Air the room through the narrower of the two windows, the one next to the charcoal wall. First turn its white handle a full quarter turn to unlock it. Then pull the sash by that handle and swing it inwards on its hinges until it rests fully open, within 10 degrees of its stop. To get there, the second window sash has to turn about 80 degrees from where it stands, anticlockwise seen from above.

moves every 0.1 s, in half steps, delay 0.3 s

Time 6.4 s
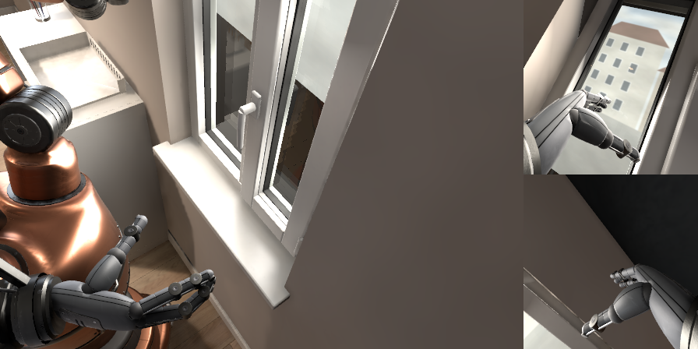C552 R482593294562499579579502438081t513490603i518589604m503590605r489590602e361574266 L474579435600503493493539408081t513510603i518411604m503411605r489410602e352579410

hold
R500502506
R501508515t500501500i500499500m500499500r500499500
R503518531497498503500t500504501i500498501r500498500
R506528551495496504500t500512503i500494502m500496501r500496500
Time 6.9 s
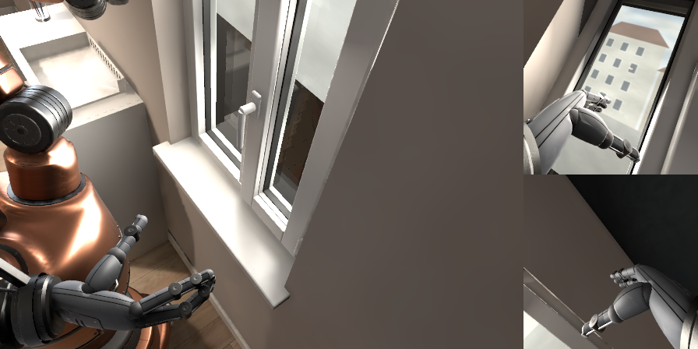C552 R482593294562499579579502438081t513490603i518589604m503590605r489590602e361574266 L474579435600503493493539408081t513510603i518411604m503411605r489410602e352579410

R508538569493494505500t500502501i500497501m500496500
R509546580494494506500t500501500i500499500m500499500r500499500
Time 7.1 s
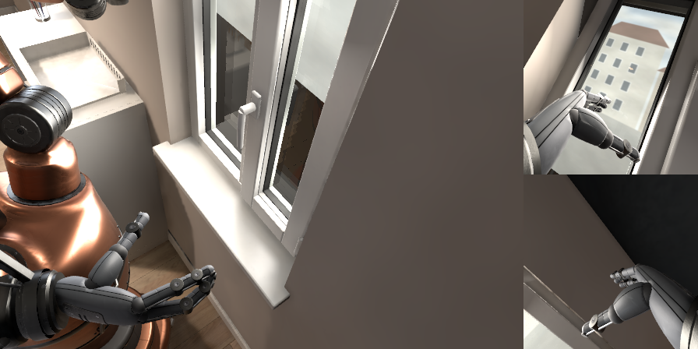C552 R482594296562500579579502438081t513490603i518588605m503589605r489589602e362573266 L474579435600503493493539408081t513510603i518411604m503411605r489410602e352579410

R509548584492494507500i500500499r500497500
R509548586490494508500t500509501i500498500m500499500r500496500
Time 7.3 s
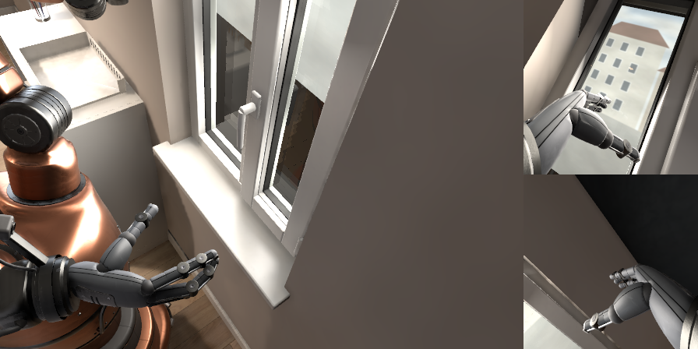C552 R482598302560502580580502440078t513496605i518585605m503587606r490587602e365572268 L474579435600503493493539408081t513510603i518411604m503411605r489410602e352579410

R509548586490494508500t500502500i500500499m500496500r500496500
R509548586490494508500t500502500i500502499r500496500
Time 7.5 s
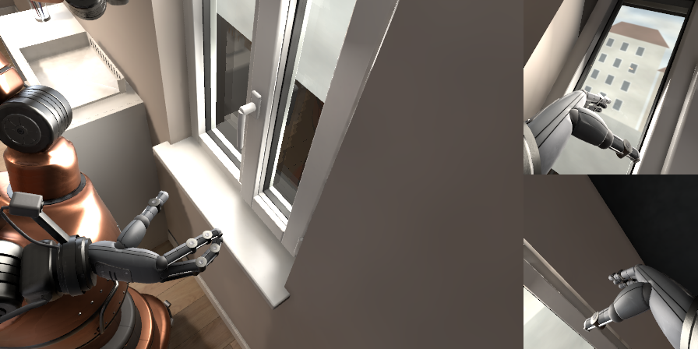C552 R484603312558506581581502442077t513495605i518583606m503586605r490586602e370569270 L474579435600503493493539408081t513510603i518411604m503411605r489410602e352579410

R509548586488494508500t500500499m500496500r500497500
R509548586488494508500t500502499i500502498m500496499r500496500
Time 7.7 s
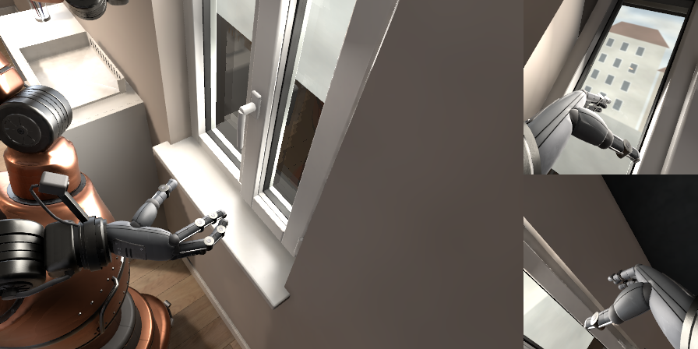C552 R485609321556511582582502443071t513499605i517580607m503586605r490583602e376568272 L474579435600503493493539408081t513510603i518411604m503411605r489410602e352579410

R509548586486494507500t500503500i500498499m500495500r500497500
R509548586486494507500t500501500i500497499m500499500r500499500
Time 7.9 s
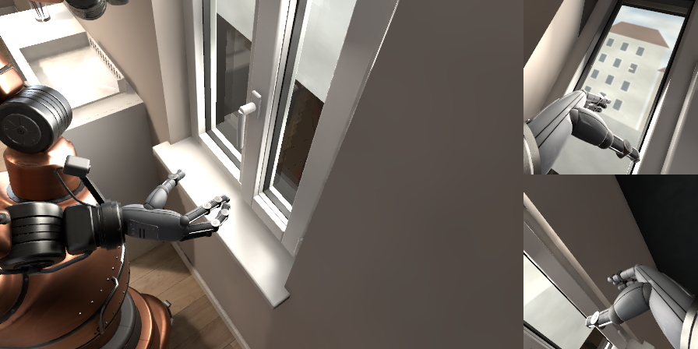C552 R486614331554516583584503445070t513499605i517579607m503583605r490581602e384566274 L474579435600503493493539408081t513510603i518411604m503411605r489410602e352579410

R511548583484494510500t500515500i500498501m500495500r500498500
R511548585484492508500t500504500i500499499m500495500r500496500
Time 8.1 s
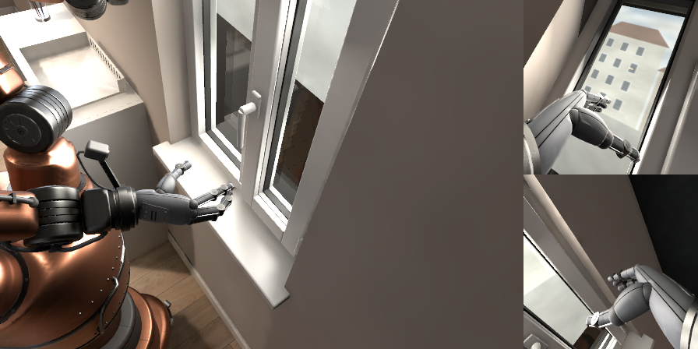C552 R487620341551522583585503447067t513500604i517580607m503580605r490579602e393566277 L474579435600503493493539408081t513510603i518411604m503411605r489410602e352579410

R511550585484492508500t500503500m500495500r500495500
R513550584482494509500t500502500i500502499m500498500r500497500
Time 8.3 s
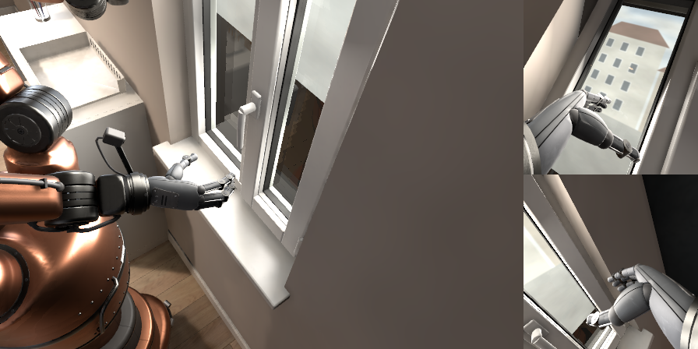C552 R488627352548530583586502449062t513504605i517578606m503579605r490578602e406566284 L474579435600503493493539408081t513510603i518411604m503411605r489410602e352579410

R513550583482494509500t501517498i500495501m500495500r500498500
R513550583482492509500t500502500i500496500m500495500r500496500
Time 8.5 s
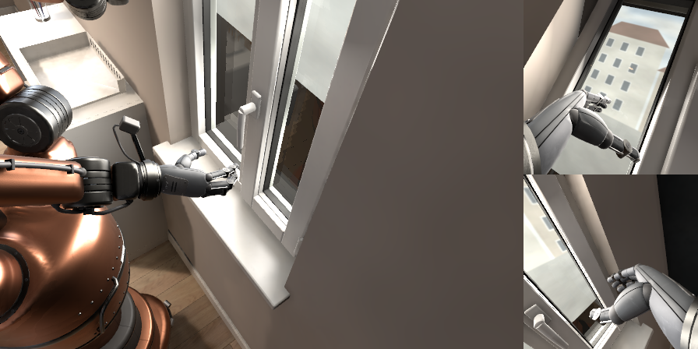C552 R489631360545535582588502452055t513508605i517576606m503575605r490576602e410567287 L474579435600503493493539408081t513510603i518411604m503411605r489410602e352579410

R514552582480492509500t500499500i500491500m500495500r500495500
R516552581479492507500t500504500i500500499
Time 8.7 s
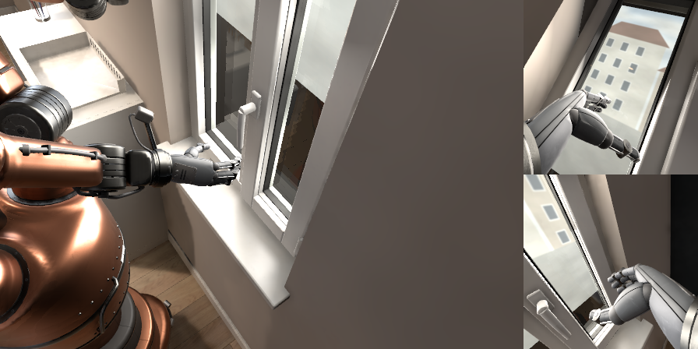C552 R491637369542542581588501453054t513509605i517578606m503574605r490574602e417569294 L474579435600503493493539408081t513510603i518411604m503411605r489410602e352579410

R518554581479492507500t501518496i500495500m500495499
R519556578477492508500t500499500m500497500r500497500
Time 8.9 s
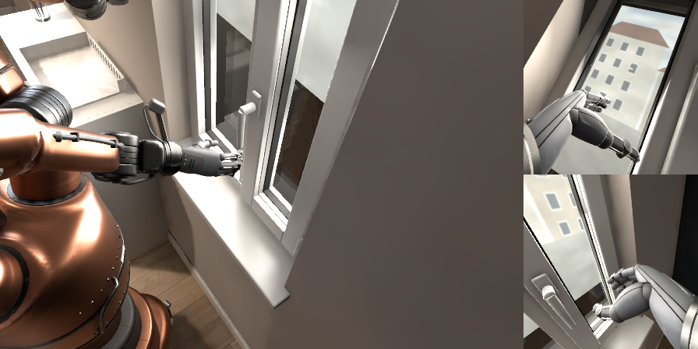C552 R492643378538549579590501456044t513515604i517573606m504570605r490571602e423571302 L474579435600503493493539408081t513510603i518411604m503411605r489410602e352579410

R521554571483494506500
R520548561t499492502i500499500r500499500
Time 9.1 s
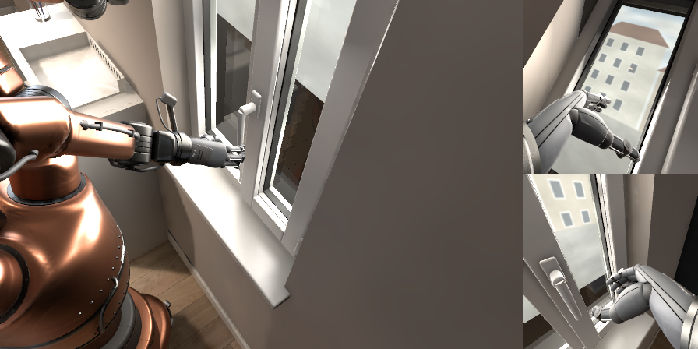C552 R494649387534556575591500459041t513516605i517571606m504569605r490569602e427574310 L474579435600503493493539408081t513510603i518411604m503411605r489410602e352579410

R517540547t500503500i500494499m500495500r500495500
R512530534t500505500
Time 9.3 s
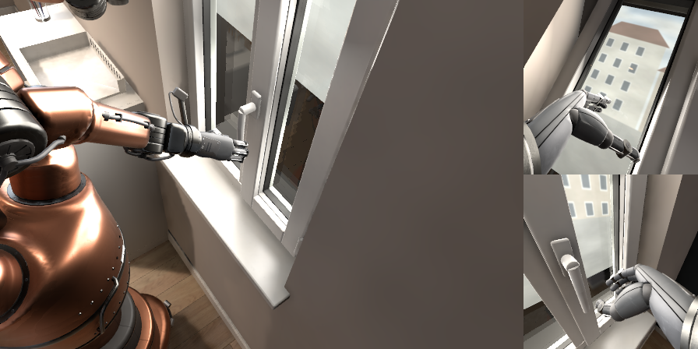C552 R497655396530563571592500462034t513521604i517568606m504566605r490568602e431578319 L474579435600503493493539408081t513510603i518411604m503411605r489410602e352579410

R508520523t500505500i500494500m500495500r500495500
R505512515t500504500i500496500m500495500r500495500
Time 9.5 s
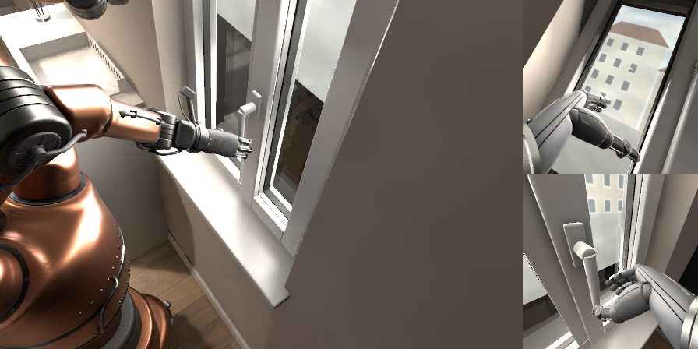C552 R499661402529565571593500462039t513515605i517567606m504566605r490567602e434583326 L474579435600503493493539408081t513510603i518411604m503411605r489410602e352579410

R503506508t500504500i500496500m500495500r500495500
R501502502t500504500i500495500m500495500r500495500
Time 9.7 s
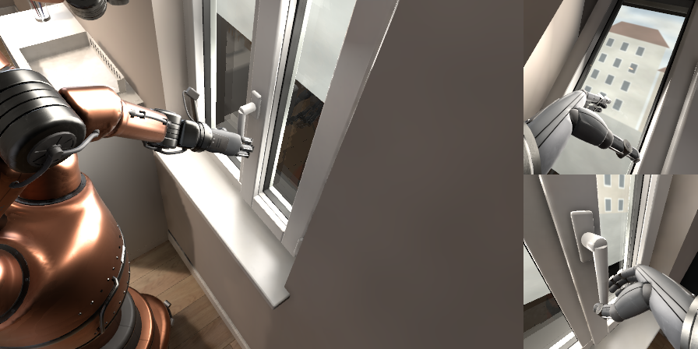C552 R500664406529564571592500462030t513519605i517562605m504562605r490563602e436587330 L475579435600503493493539408081t513510603i518411604m503411605r489410602e352579410

Rt500504500i500495500m500495500r500495500
Rt500504500i500495500m500495500r500495500
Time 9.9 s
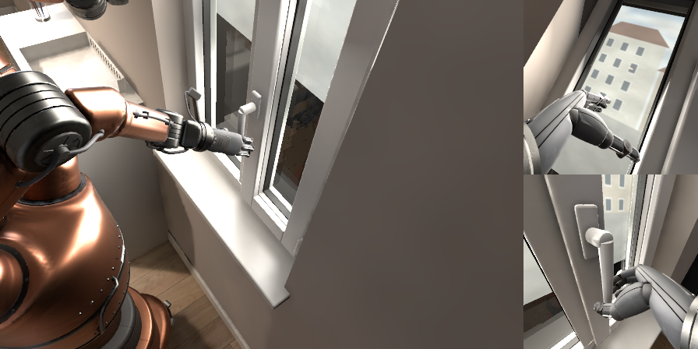C552 R501665407529564571592500462026t513521605i517560605m504559605r490560602e436589332 L474579435600503493493539408081t513510603i518411604m503411605r489410602e352579410

Rt500505500i500495500m499500500r500495500
Rt500505500i500495500m500501500r500495500
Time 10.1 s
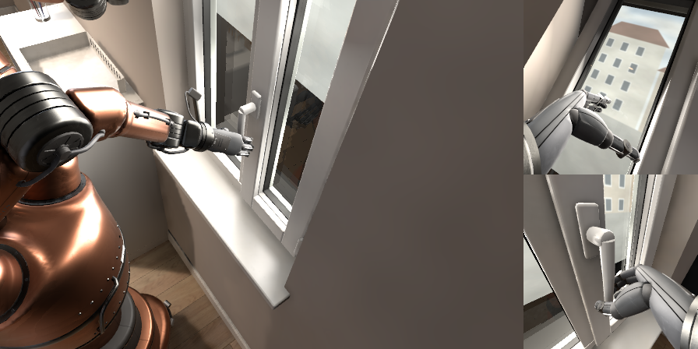C552 R501665407529564571592500462021t513523605i517557605m504556605r490557602e437589332 L474579435600503493493539408081t513510603i518411604m503411605r489410602e352579410

Rt500505500i500495500r500495500
Rt500505500i500495500r500495500
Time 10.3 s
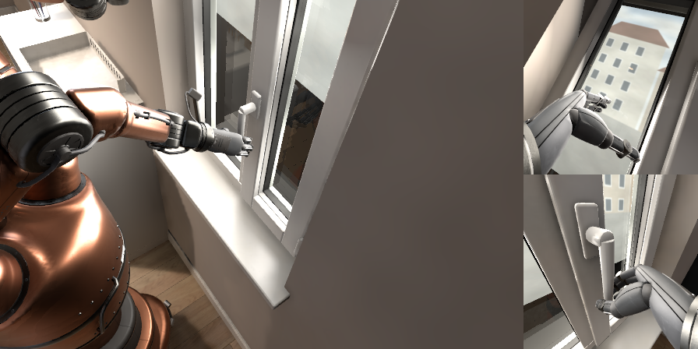C552 R501665407529564571592500462016t513526605i517554605m504555606r490554602e437589332 L475579435600503493493539408081t513510603i518411604m503411605r489410602e352579410

Ri501500500r500495500
R501498497497500499500t501518493i500490496m500494498r500496499
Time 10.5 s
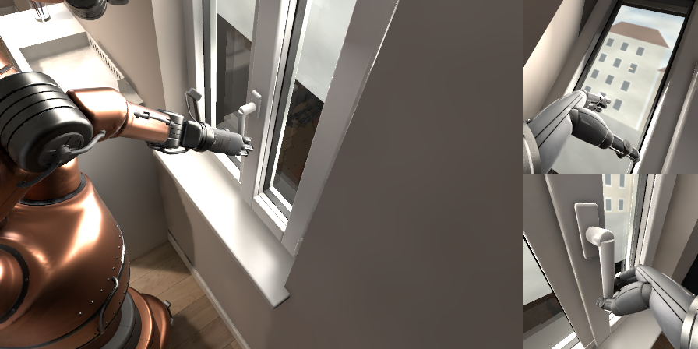C552 R501665407529564571592500462013t513529605i517552606m503556606r490551602e437589332 L475579435600503493493539408081t513510603i518411604m503411605r489410602e352579410

R504498494492500494500t504532482i499481491m500489496r501493497
R512498485483500487500t506541471i498475486m500486494r501493497
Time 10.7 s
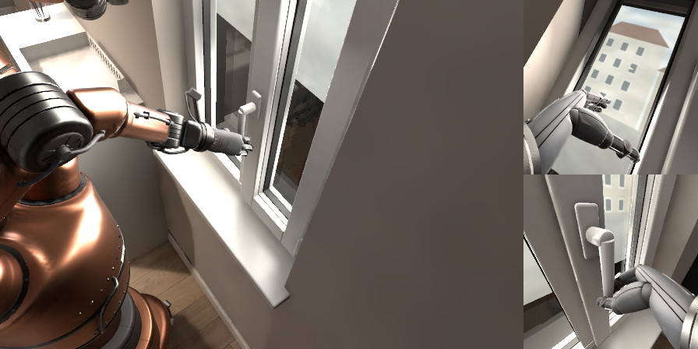C552 R501665407529564571592500462011t513530605i517550606m504556606r490550603e437589332 L475579435600503493493539408081t513510603i518411604m503411605r489410602e352579410

R520494472476502481500t505539473i498477488m500488495r501492496
R530488460472502476500t503539473
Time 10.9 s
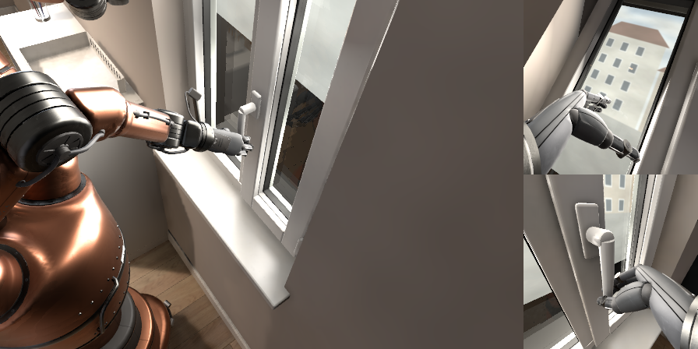C552 R501665407529565570593499462008t514531605i518549605m503555605r489549603e436589333 L475579435600503493493539408081t513510603i518411604m503411605r489410602e352579410

R538482446470504475500t502537474m501490496r500495498
R543476436472504474500m501492496
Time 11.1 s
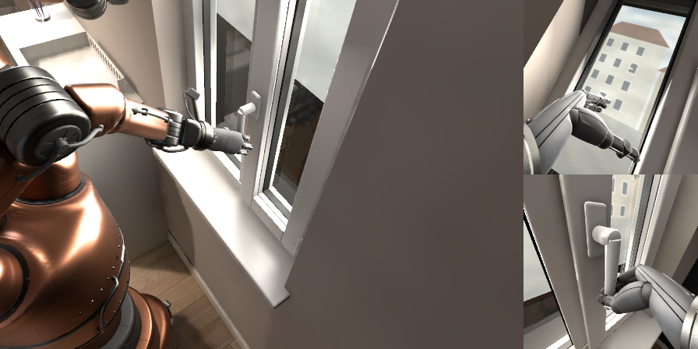C552 R501665407532569565593491464002t517533604i518545603m503551604r490547602e435589334 L474579436600503493493539408081t513510603i518411604m503411605r489410602e352579410

R542472438472504474500 L505496483
R536466445472504474500
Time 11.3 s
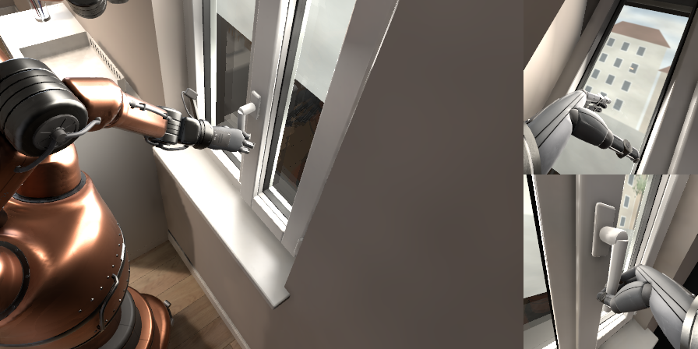C552 R503665406538573557592478466000t519534604i518542603m503549603r490544601e434589337 L474579437600503493493539408081t513510603i518411604m503411605r489410602e352579410

R531464451472504476500
R528460458472504476500
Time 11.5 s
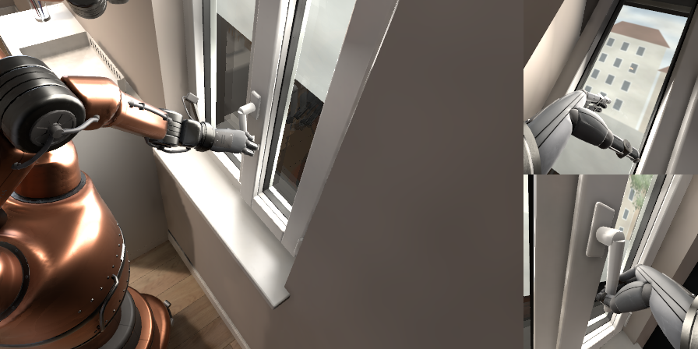C552 R506664402545575549589466469000t519533604i518542603m503549603r489545601e433589338 L474579436600503493493539408081t513510603i518411604m503411605r489410602e352579410

R526456459472504474500
R524454462473502473500
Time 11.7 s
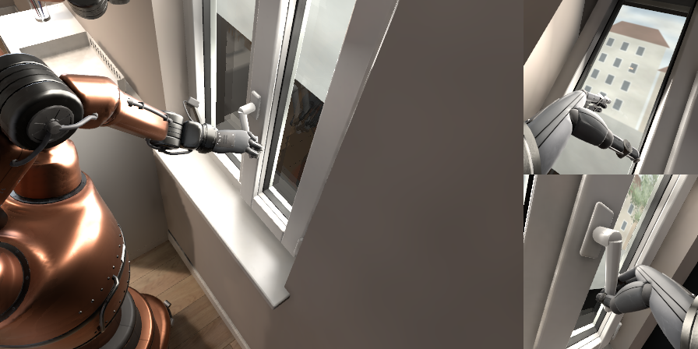C552 R509663399552576540585455474000t518532604i518541602m503549603r489545601e431589340 L475579436600503493493539408081t513510603i518411604m503411605r489410602e352579410

R521450465474502475500
R518448468474502475500
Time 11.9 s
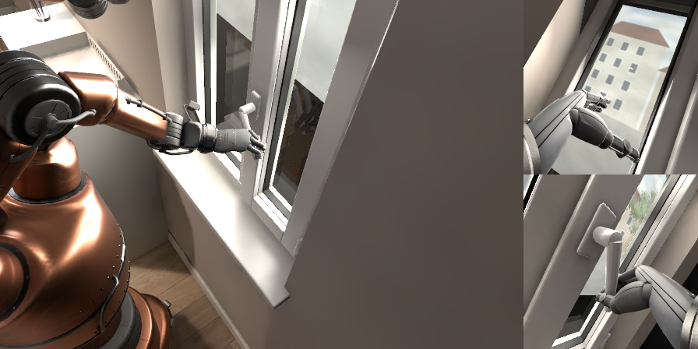C552 R510661397559575531581445479000t518532604i518541602m503549603r489545601e430589342 L474579436600503493493539408081t513510603i518411604m503411605r489410602e352579410

R516446473474502475500
R513444476473502473500
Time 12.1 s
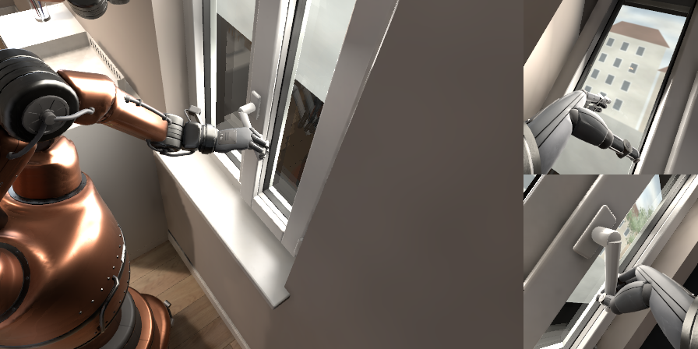C552 R512659395565572522575436487001t518532604i518541602m503549603r489545601e428590344 L475579436600503493493539408081t513510603i518411604m503411605r489410602e352579410

R510444480473502473500
R505442485474502475500 L497498492
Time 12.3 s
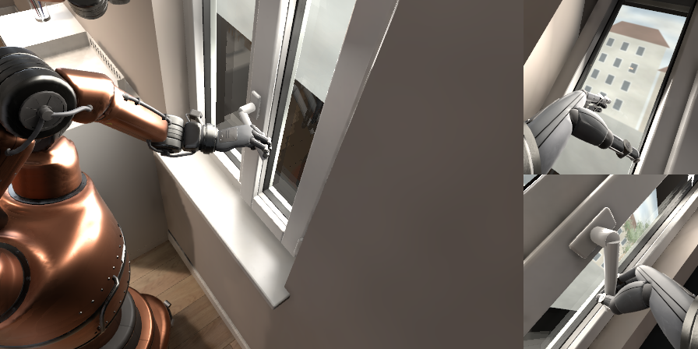C552 R514656393572568514570428494001t518531604i518541602m503549603r489545601e427590345 L475579436600503493493539408081t513510603i518411604m503411605r489410602e352579410

R500430487474500475500
R497430492474500475500
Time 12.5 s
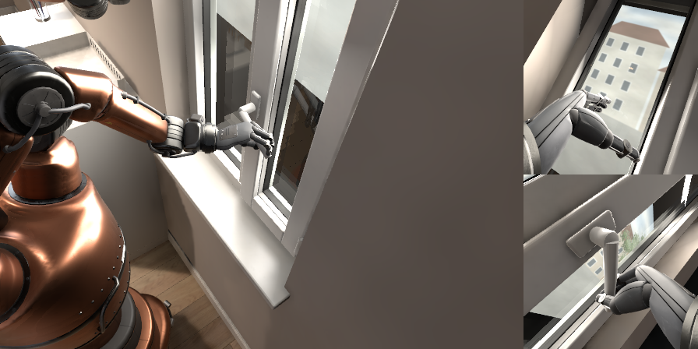C552 R515653391578563507562422503001t518531604i518540602m503549603r489545601e426590347 L475579435600503493493539408081t513510603i518411604m503411605r489410602e352579410

R492436496474500475500
R489446500480500480500
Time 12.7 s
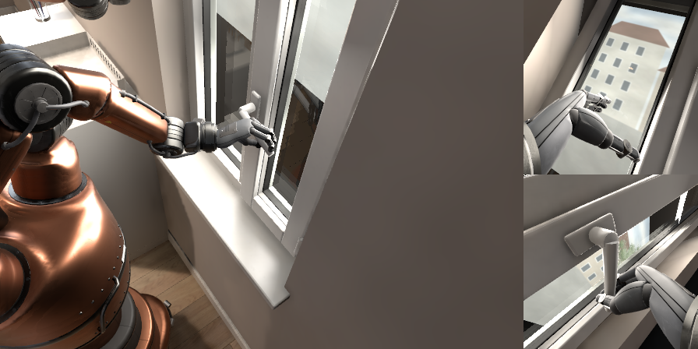C552 R516649390583556500556418512001t518531604i518540602m503549603r489546601e424591349 L475579435600503493493539408081t513510603i518411604m503411605r489410602e352579410

R490458501486500486500
R488460502495502491500
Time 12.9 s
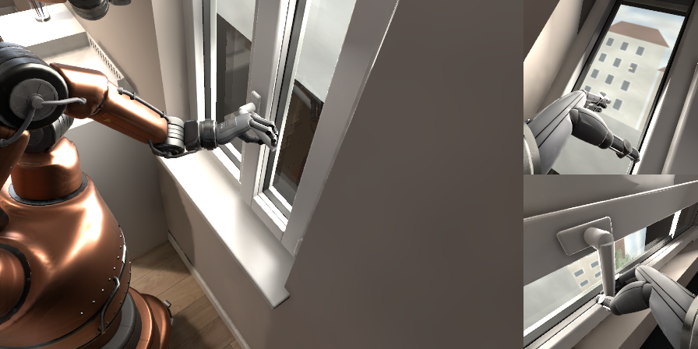C552 R516644389588548494548415522002t517530604i517540602m503549603r489547602e422590350 L476579435600503493493539408081t513510603i518411604m503411605r489410602e352579410

hold
hold
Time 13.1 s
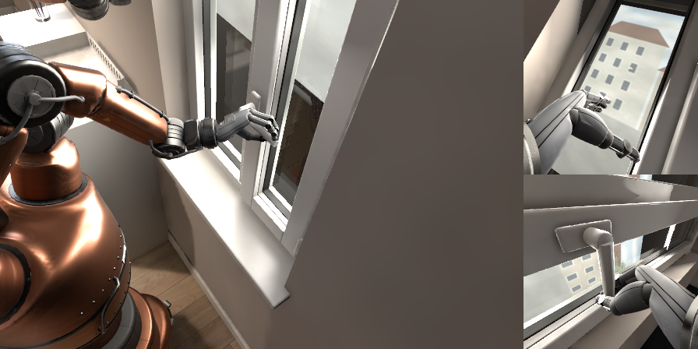C552 R517642389591541490542414530002t517529604i517539602m503548603r489546601e421591351 L476579435600503493493539408081t513510603i518411604m503411605r489410602e352579410

R487462500504500499500
R483464495504496499500t502544472i499487492r501497499
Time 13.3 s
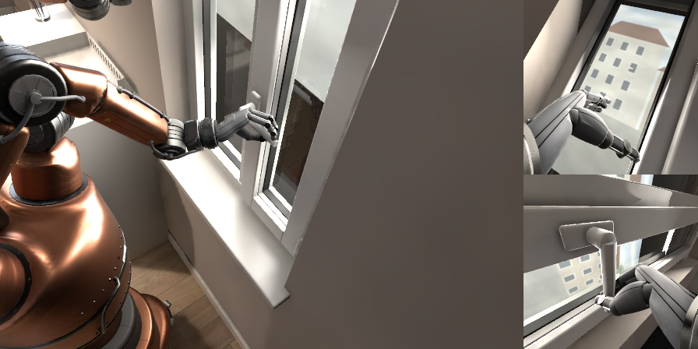C552 R517642389591539489541414532002t518528604i517539602m503547602r489544601e421592352 L476579435600503493493539408081t513510603i518411604m503411605r489410602e352579410

R476466487504490499500
R466474472504480499500
R459484455504472499500
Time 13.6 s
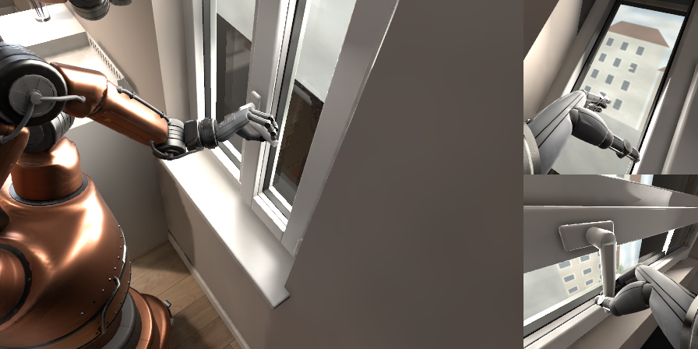C552 R517642389591539489540414532002t518528605i517538601m503546602r489543601e421592352 L476579435600503493493539408081t513510603i518411604m503411605r489410602e352579410

R455490446501468504500
R459492445500466506500
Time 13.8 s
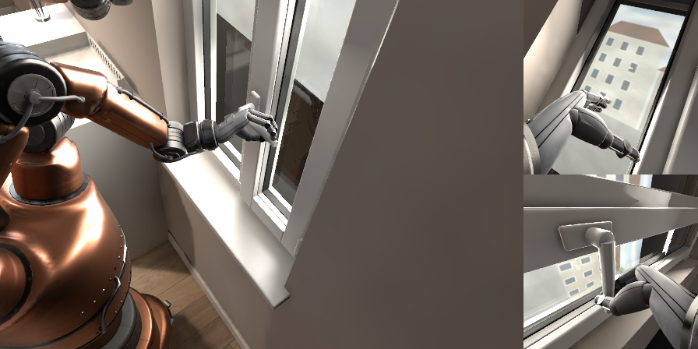C552 R516642389592539493539414534002t518528605i517539602m503546602r490543601e421590351 L476579435600503493493539408081t513510603i518411604m503411605r489410602e352579410

R465492444498466507500 L488496496
R468490446494466508500
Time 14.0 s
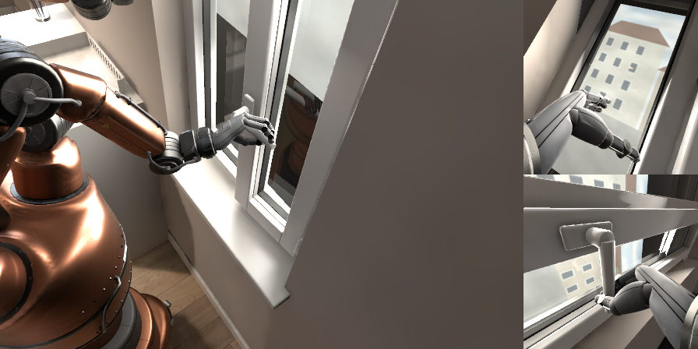C552 R514642385593538502534414537001t518530604i517540602m503547603r490544601e422588348 L476579436600503493493539408081t513510603i518411604m503411605r489410602e352579410

R472490444491468510500
R475490443491468510500
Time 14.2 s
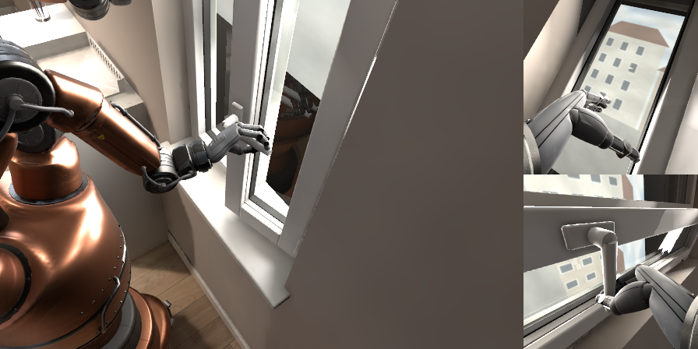C552 R511642380591539514530415543001t518531604i517540602m503548603r489546602e423584342 L476579435600503493493539408081t513510603i518411604m503411605r489410602e352579410

R478488440491468510500
R480488439489468510500
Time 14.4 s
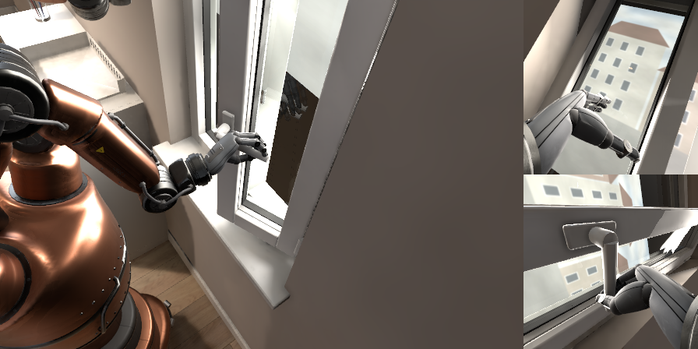C552 R509643375588541524525416549001t518531604i517541603m503549603r489546602e425581336 L476579435600503493493539408081t513510603i518411604m503411605r489410602e352579410

R485488440486468509500
R489488438486468507500
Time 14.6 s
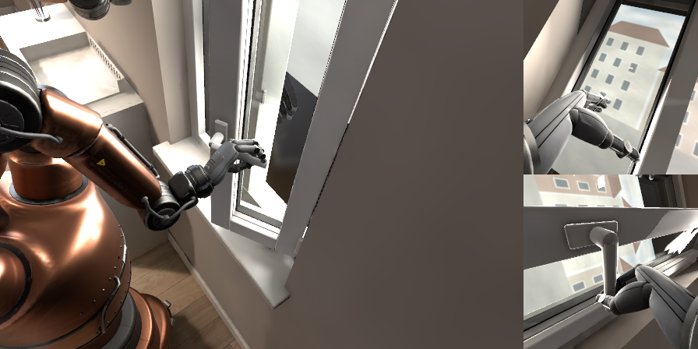C552 R508643370584543533520419555001t518531604i517541603m503549603r489546602e427579329 L476579436600503493493539408081t513510603i518411604m503411605r489410602e352579410

R492488437487470507500e515504459
R496488436487470507500e518508466
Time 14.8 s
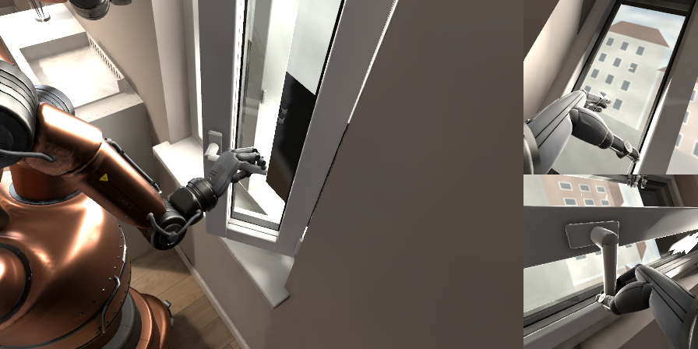C552 R508643365578547541515422561001t518531604i517541603m503549603r489546602e429578322 L476579435600503493493539408081t513510603i518411604m503411605r489410602e352579410

R501486436487468507500e525512463
R505486437487470505500e530518464
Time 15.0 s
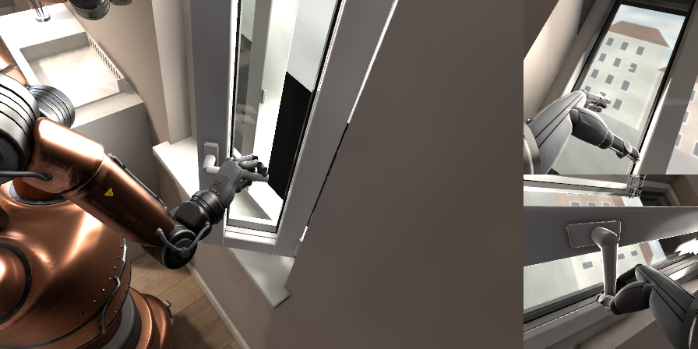C552 R509643360572550548507426567001t518531604i517541603m503549603r489547602e431578317 L476579435600503493493539408081t513510603i518411604m503411605r489410602e352579410

R508488438491472503500e532522470
R510488443493474505500e533528473
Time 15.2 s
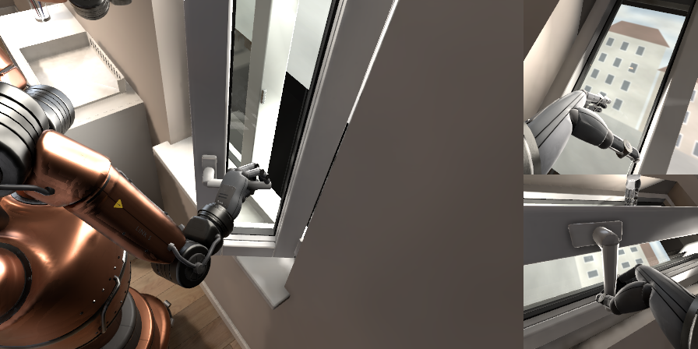C552 R509643355566552554499429570001t518532604i517541603m503550603r489547602e433579314 L476579436600503493493539408081t513510603i518411604m503411605r489410602e352579410

R506488451493480505500e528524477
R504488458495486504500e523520481
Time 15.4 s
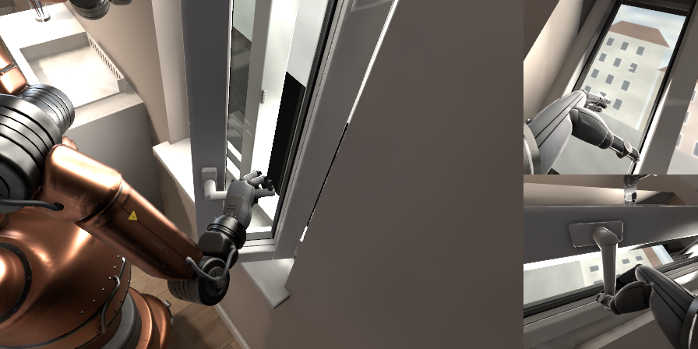C552 R511643350559555560489432573002t519532604i517542603m503550603r489547602e437581311 L476579436600503493493539408081t513510603i518411604m503411605r489410602e352579410

R499488467497490503500e516514486
R494488472497496503500e509506488
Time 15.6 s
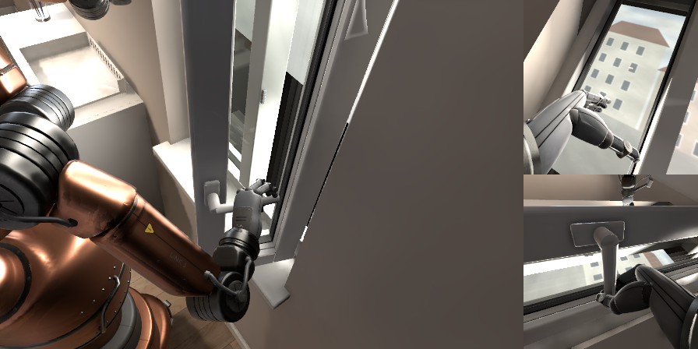C552 R513643346552556565481434573002t519532604i517542603m503550603r489548602e441585309 L476579436600503493493539408081t513510603i518411604m503411605r489410602e352579410

R490488478498500505500e501498491
Re497496492
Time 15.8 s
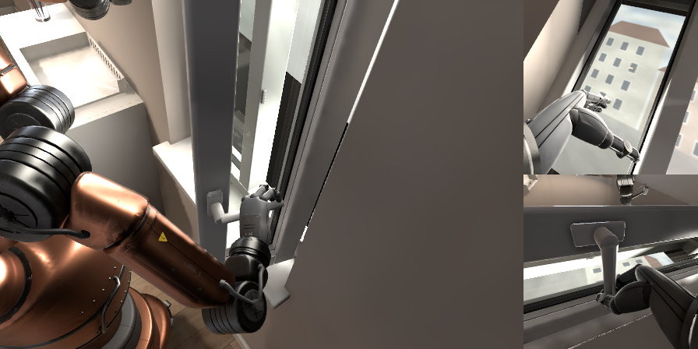C552 R515643343547557567476435572002t519532604i517542603m503550603r489548603e444588307 L476579436600503493493539408081t513510603i518411604m503411605r489410602e352579410

hold
hold
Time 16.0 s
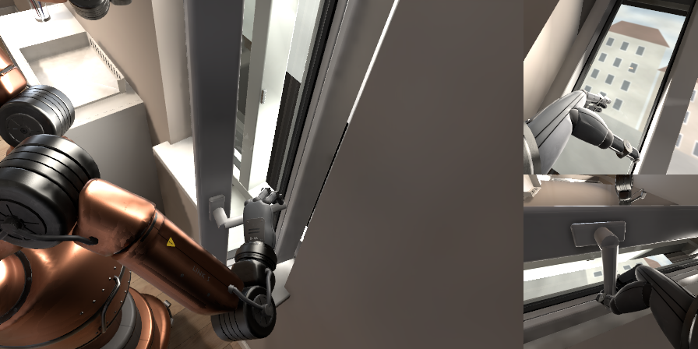C552 R516643342545557569473435571002t518532604i517542603m503550604r489548603e445589307 L476579436600503493493539408081t513510603i518411604m503411605r489410602e352579410

R489502487t500522489i499491495m501495498r501496499
Rt501500500i500499500m500499500r500499500
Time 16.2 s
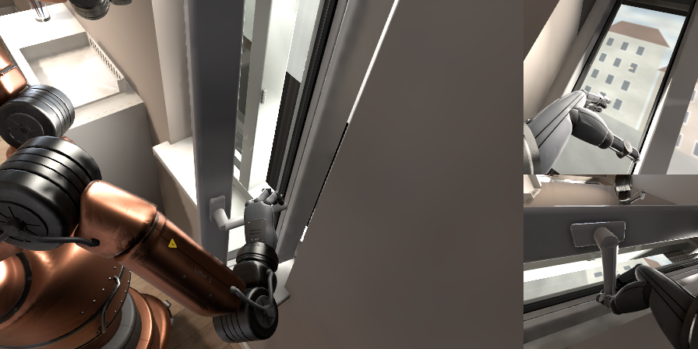C552 R516643342544557569473435571002t518532604i517542603m503551604r489548603e446589306 L476579436600503493493539408081t513510603i518411604m503411605r489410602e352579410

Rt501497500i501502500m500502500r500502500
Rt501496500i501503500m499504500r500503499
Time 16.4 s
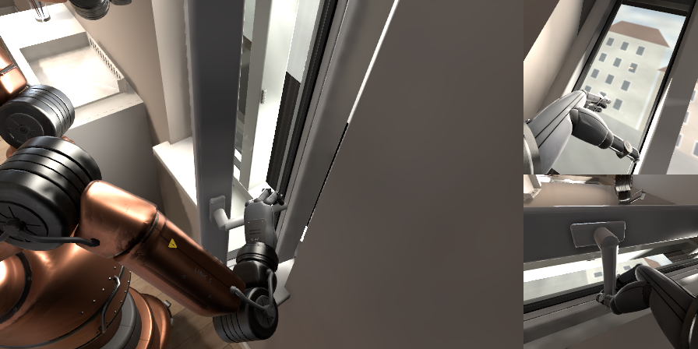C552 R516644342545557569473435571001t518532604i516542603m503551604r489549603e446589306 L475579436600503493493539408081t513510603i518411604m503411605r489410602e352579410

R497502491t498491500i501509500m500508500r500511500 L499498496
Rt496491500i500511500m500509500r500509500
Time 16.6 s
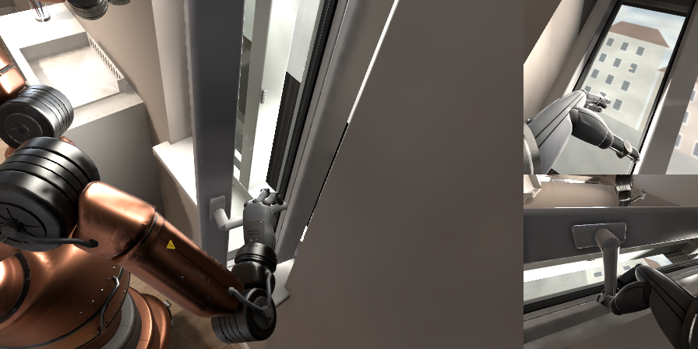C552 R515643342545557569473435571005t518530604i516544604m503552604r489549603e446589306 L475579435600503493493539408081t513510603i518411604m503411605r489410602e352579410

Rt495492500i501512500m501504501r501506500
Rt496497500i501507501m501499501r501501499
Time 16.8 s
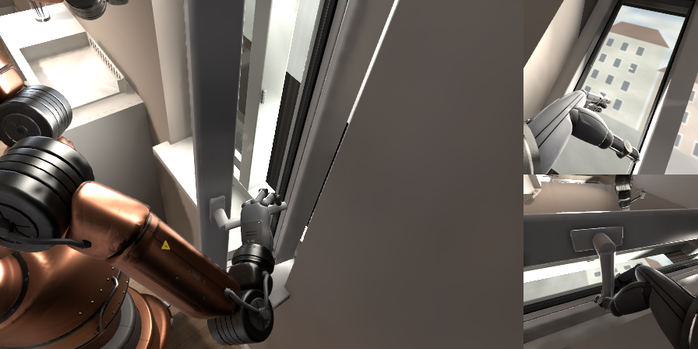C552 R514643341545558568474435572011t519528604i517548604m503554604r489551602e445589306 L474579435600503493493539408081t513510603i518411604m503411605r489410602e352579410

R497500497t498489500i500513501m500508501r501511499 L498498501
R492492490t499478500i500522501m500521500r500521500
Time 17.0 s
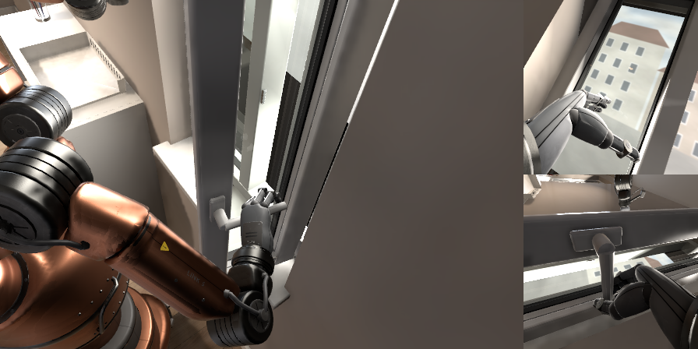C552 R514643340545558568475435572023t516522604i517554604m503560604r489558603e445589306 L475579435600503493493539408081t513510603i518411604m503411605r489410602e352579410

R484482478500504500500t499472499i500527499m500529500r500523501
R477476466500512500500t499478499r500519500
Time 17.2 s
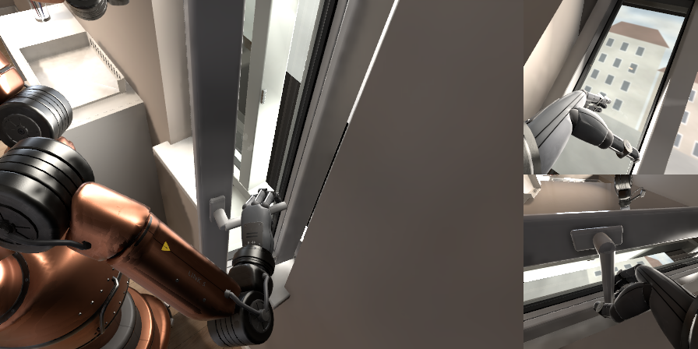C552 R515643340545559568475435572028t514519604i518560605m503559605r489559602e445589306 L475579435600503493493539408081t513510603i518411604m503411605r489410602e352579410

R472470457500522500500i500510498r500511499
R465466451497530499500t500496499r500507499
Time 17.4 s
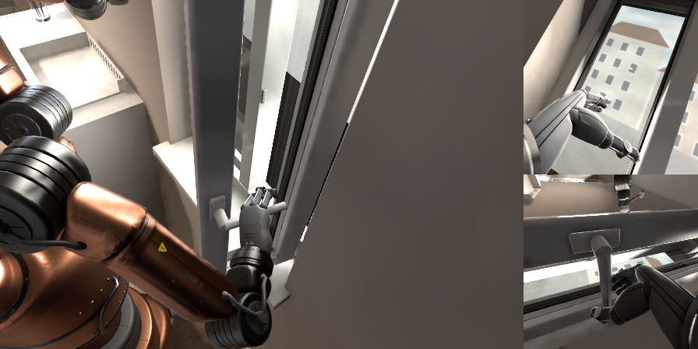C552 R513642339545559567476435572055t513506605i518574606m503573606r490573603e444588306 L474579435600503493493539408081t513510603i518411604m503411605r489410602e352579410

R461466444497534499500
R459470440500534500500
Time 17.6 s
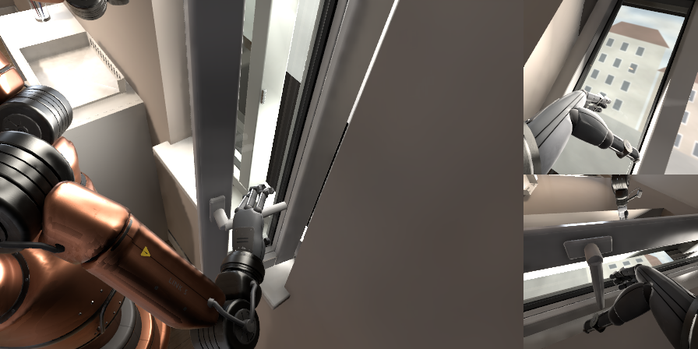C552 R511639334549559565480435574081t512491604i518587604m503588606r489585603e441584304 L475579435600503493493539408081t513510603i518411604m503411605r489410602e352579410

R460474436500534500500r500501500
R461476431498534501500
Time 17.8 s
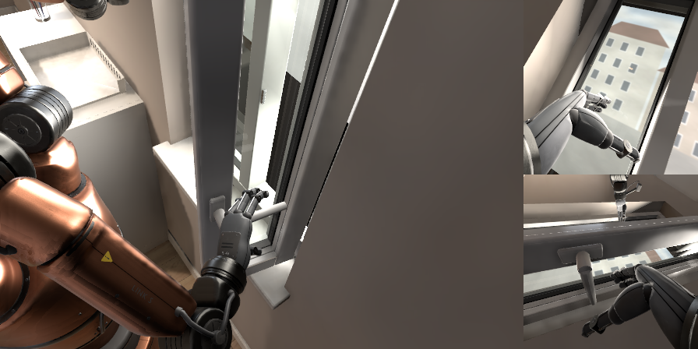C552 R507636328557559558489436576081t512490603i518589604m503589605r489588602e434578301 L475579435600503493493539408081t513510603i518411604m503411605r489410602e352579410

R463480432498532501500
R465484438500528500500e424482453
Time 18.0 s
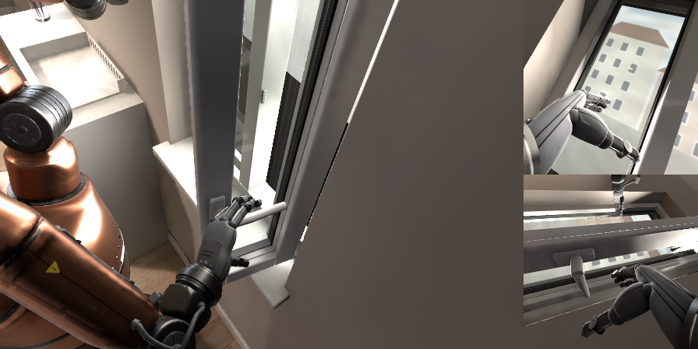C552 R503633321564558550499435576081t512490603i518589604m503589605r489589602e426573297 L474579435600503493493539408081t513510603i518411604m503411605r489410602e352579410

R472488451500522500500e436490459
R482492468500516500500e454494466
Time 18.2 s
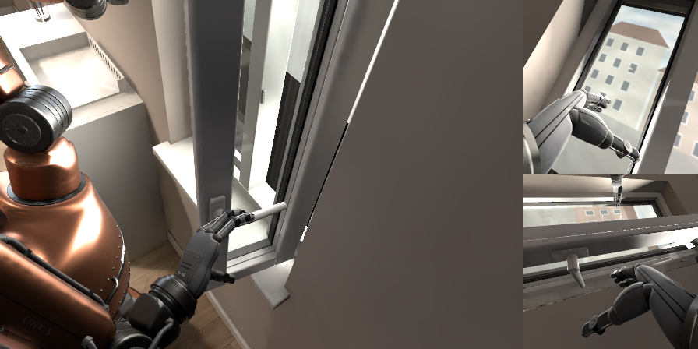C552 R499631313570559541509436576081t513490603i518589604m503589605r489590602e416569291 L475579435600503493493539408081t513510603i518411604m503411605r489410602e352579410

R492496484
R498498494498502501500
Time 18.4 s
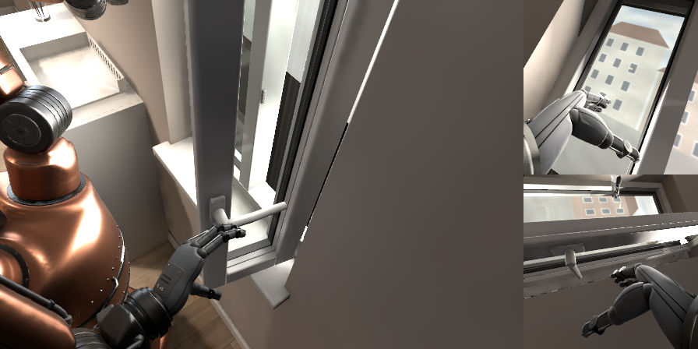C552 R495629306574558534517435574081t513490603i518589604m503589605r489590602e408567286 L474579435600503493493539408081t513510603i518411604m503411605r489410602e352579410

hold
hold
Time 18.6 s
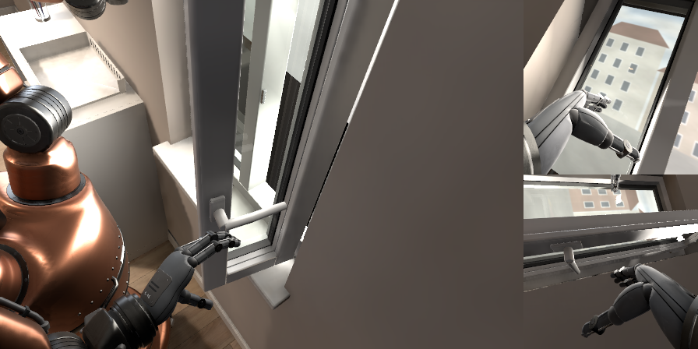C552 R493629303575558530521435573081t513490603i518589604m503589605r489590602e402566282 L474579435600503493493539408081t513510603i518411604m503411605r489410602e352579410

hold
hold
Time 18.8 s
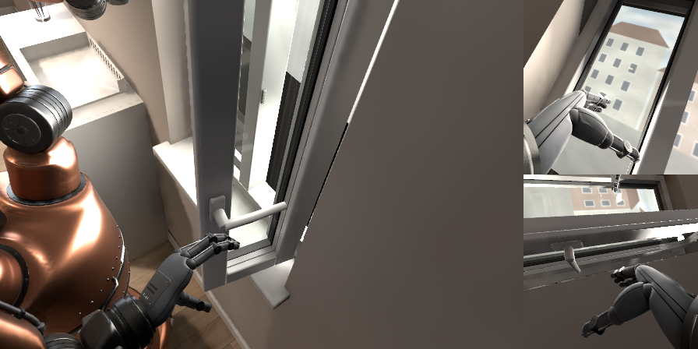C552 R493629303575559530521436574081t513490603i518589604m503589605r489590602e401566281 L474579435600503493493539408081t513510603i518411604m503411605r489410602e352579410

hold
hold
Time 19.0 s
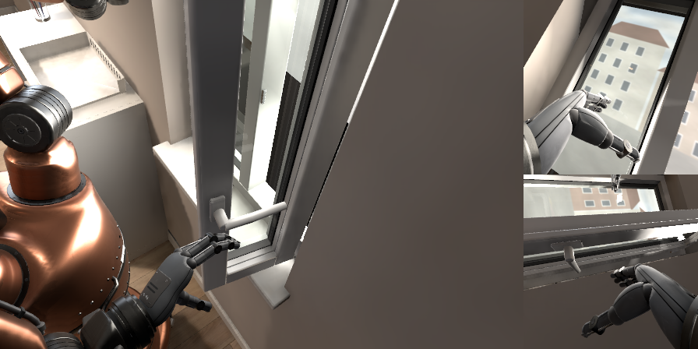C552 R493629303575559530521436574081t513490603i518589604m503589605r489590602e401566281 L474579435600503493493539408081t513510603i518411604m503411605r489410602e352579410

hold
hold
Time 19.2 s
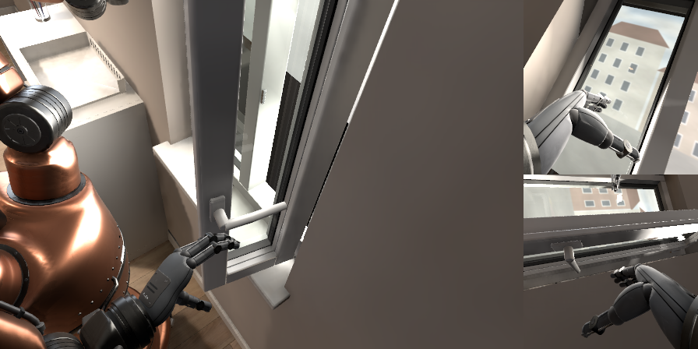C552 R493629303575559530521436574081t513490603i518589604m503589605r489590602e401566281 L474579435600503493493539408081t513510603i518411604m503411605r489410602e352579410

hold
hold
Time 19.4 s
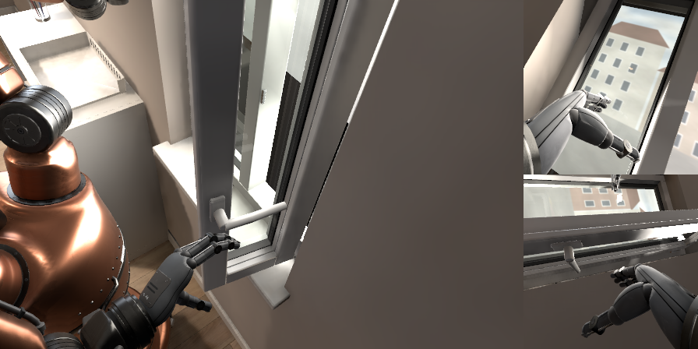C552 R493629303575559530521436574081t513490603i518589604m503589605r489590602e401566281 L474579435600503493493539408081t513510603i518411604m503411605r489410602e352579410

hold
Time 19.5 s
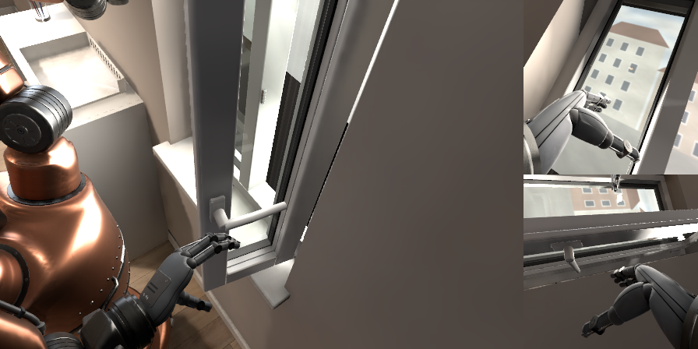C552 R493629303575559530521436574081t513490603i518589604m503589605r489590602e401566281 L474579435600503493493539408081t513510603i518411604m503411605r489410602e352579410

hold
hold
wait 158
done
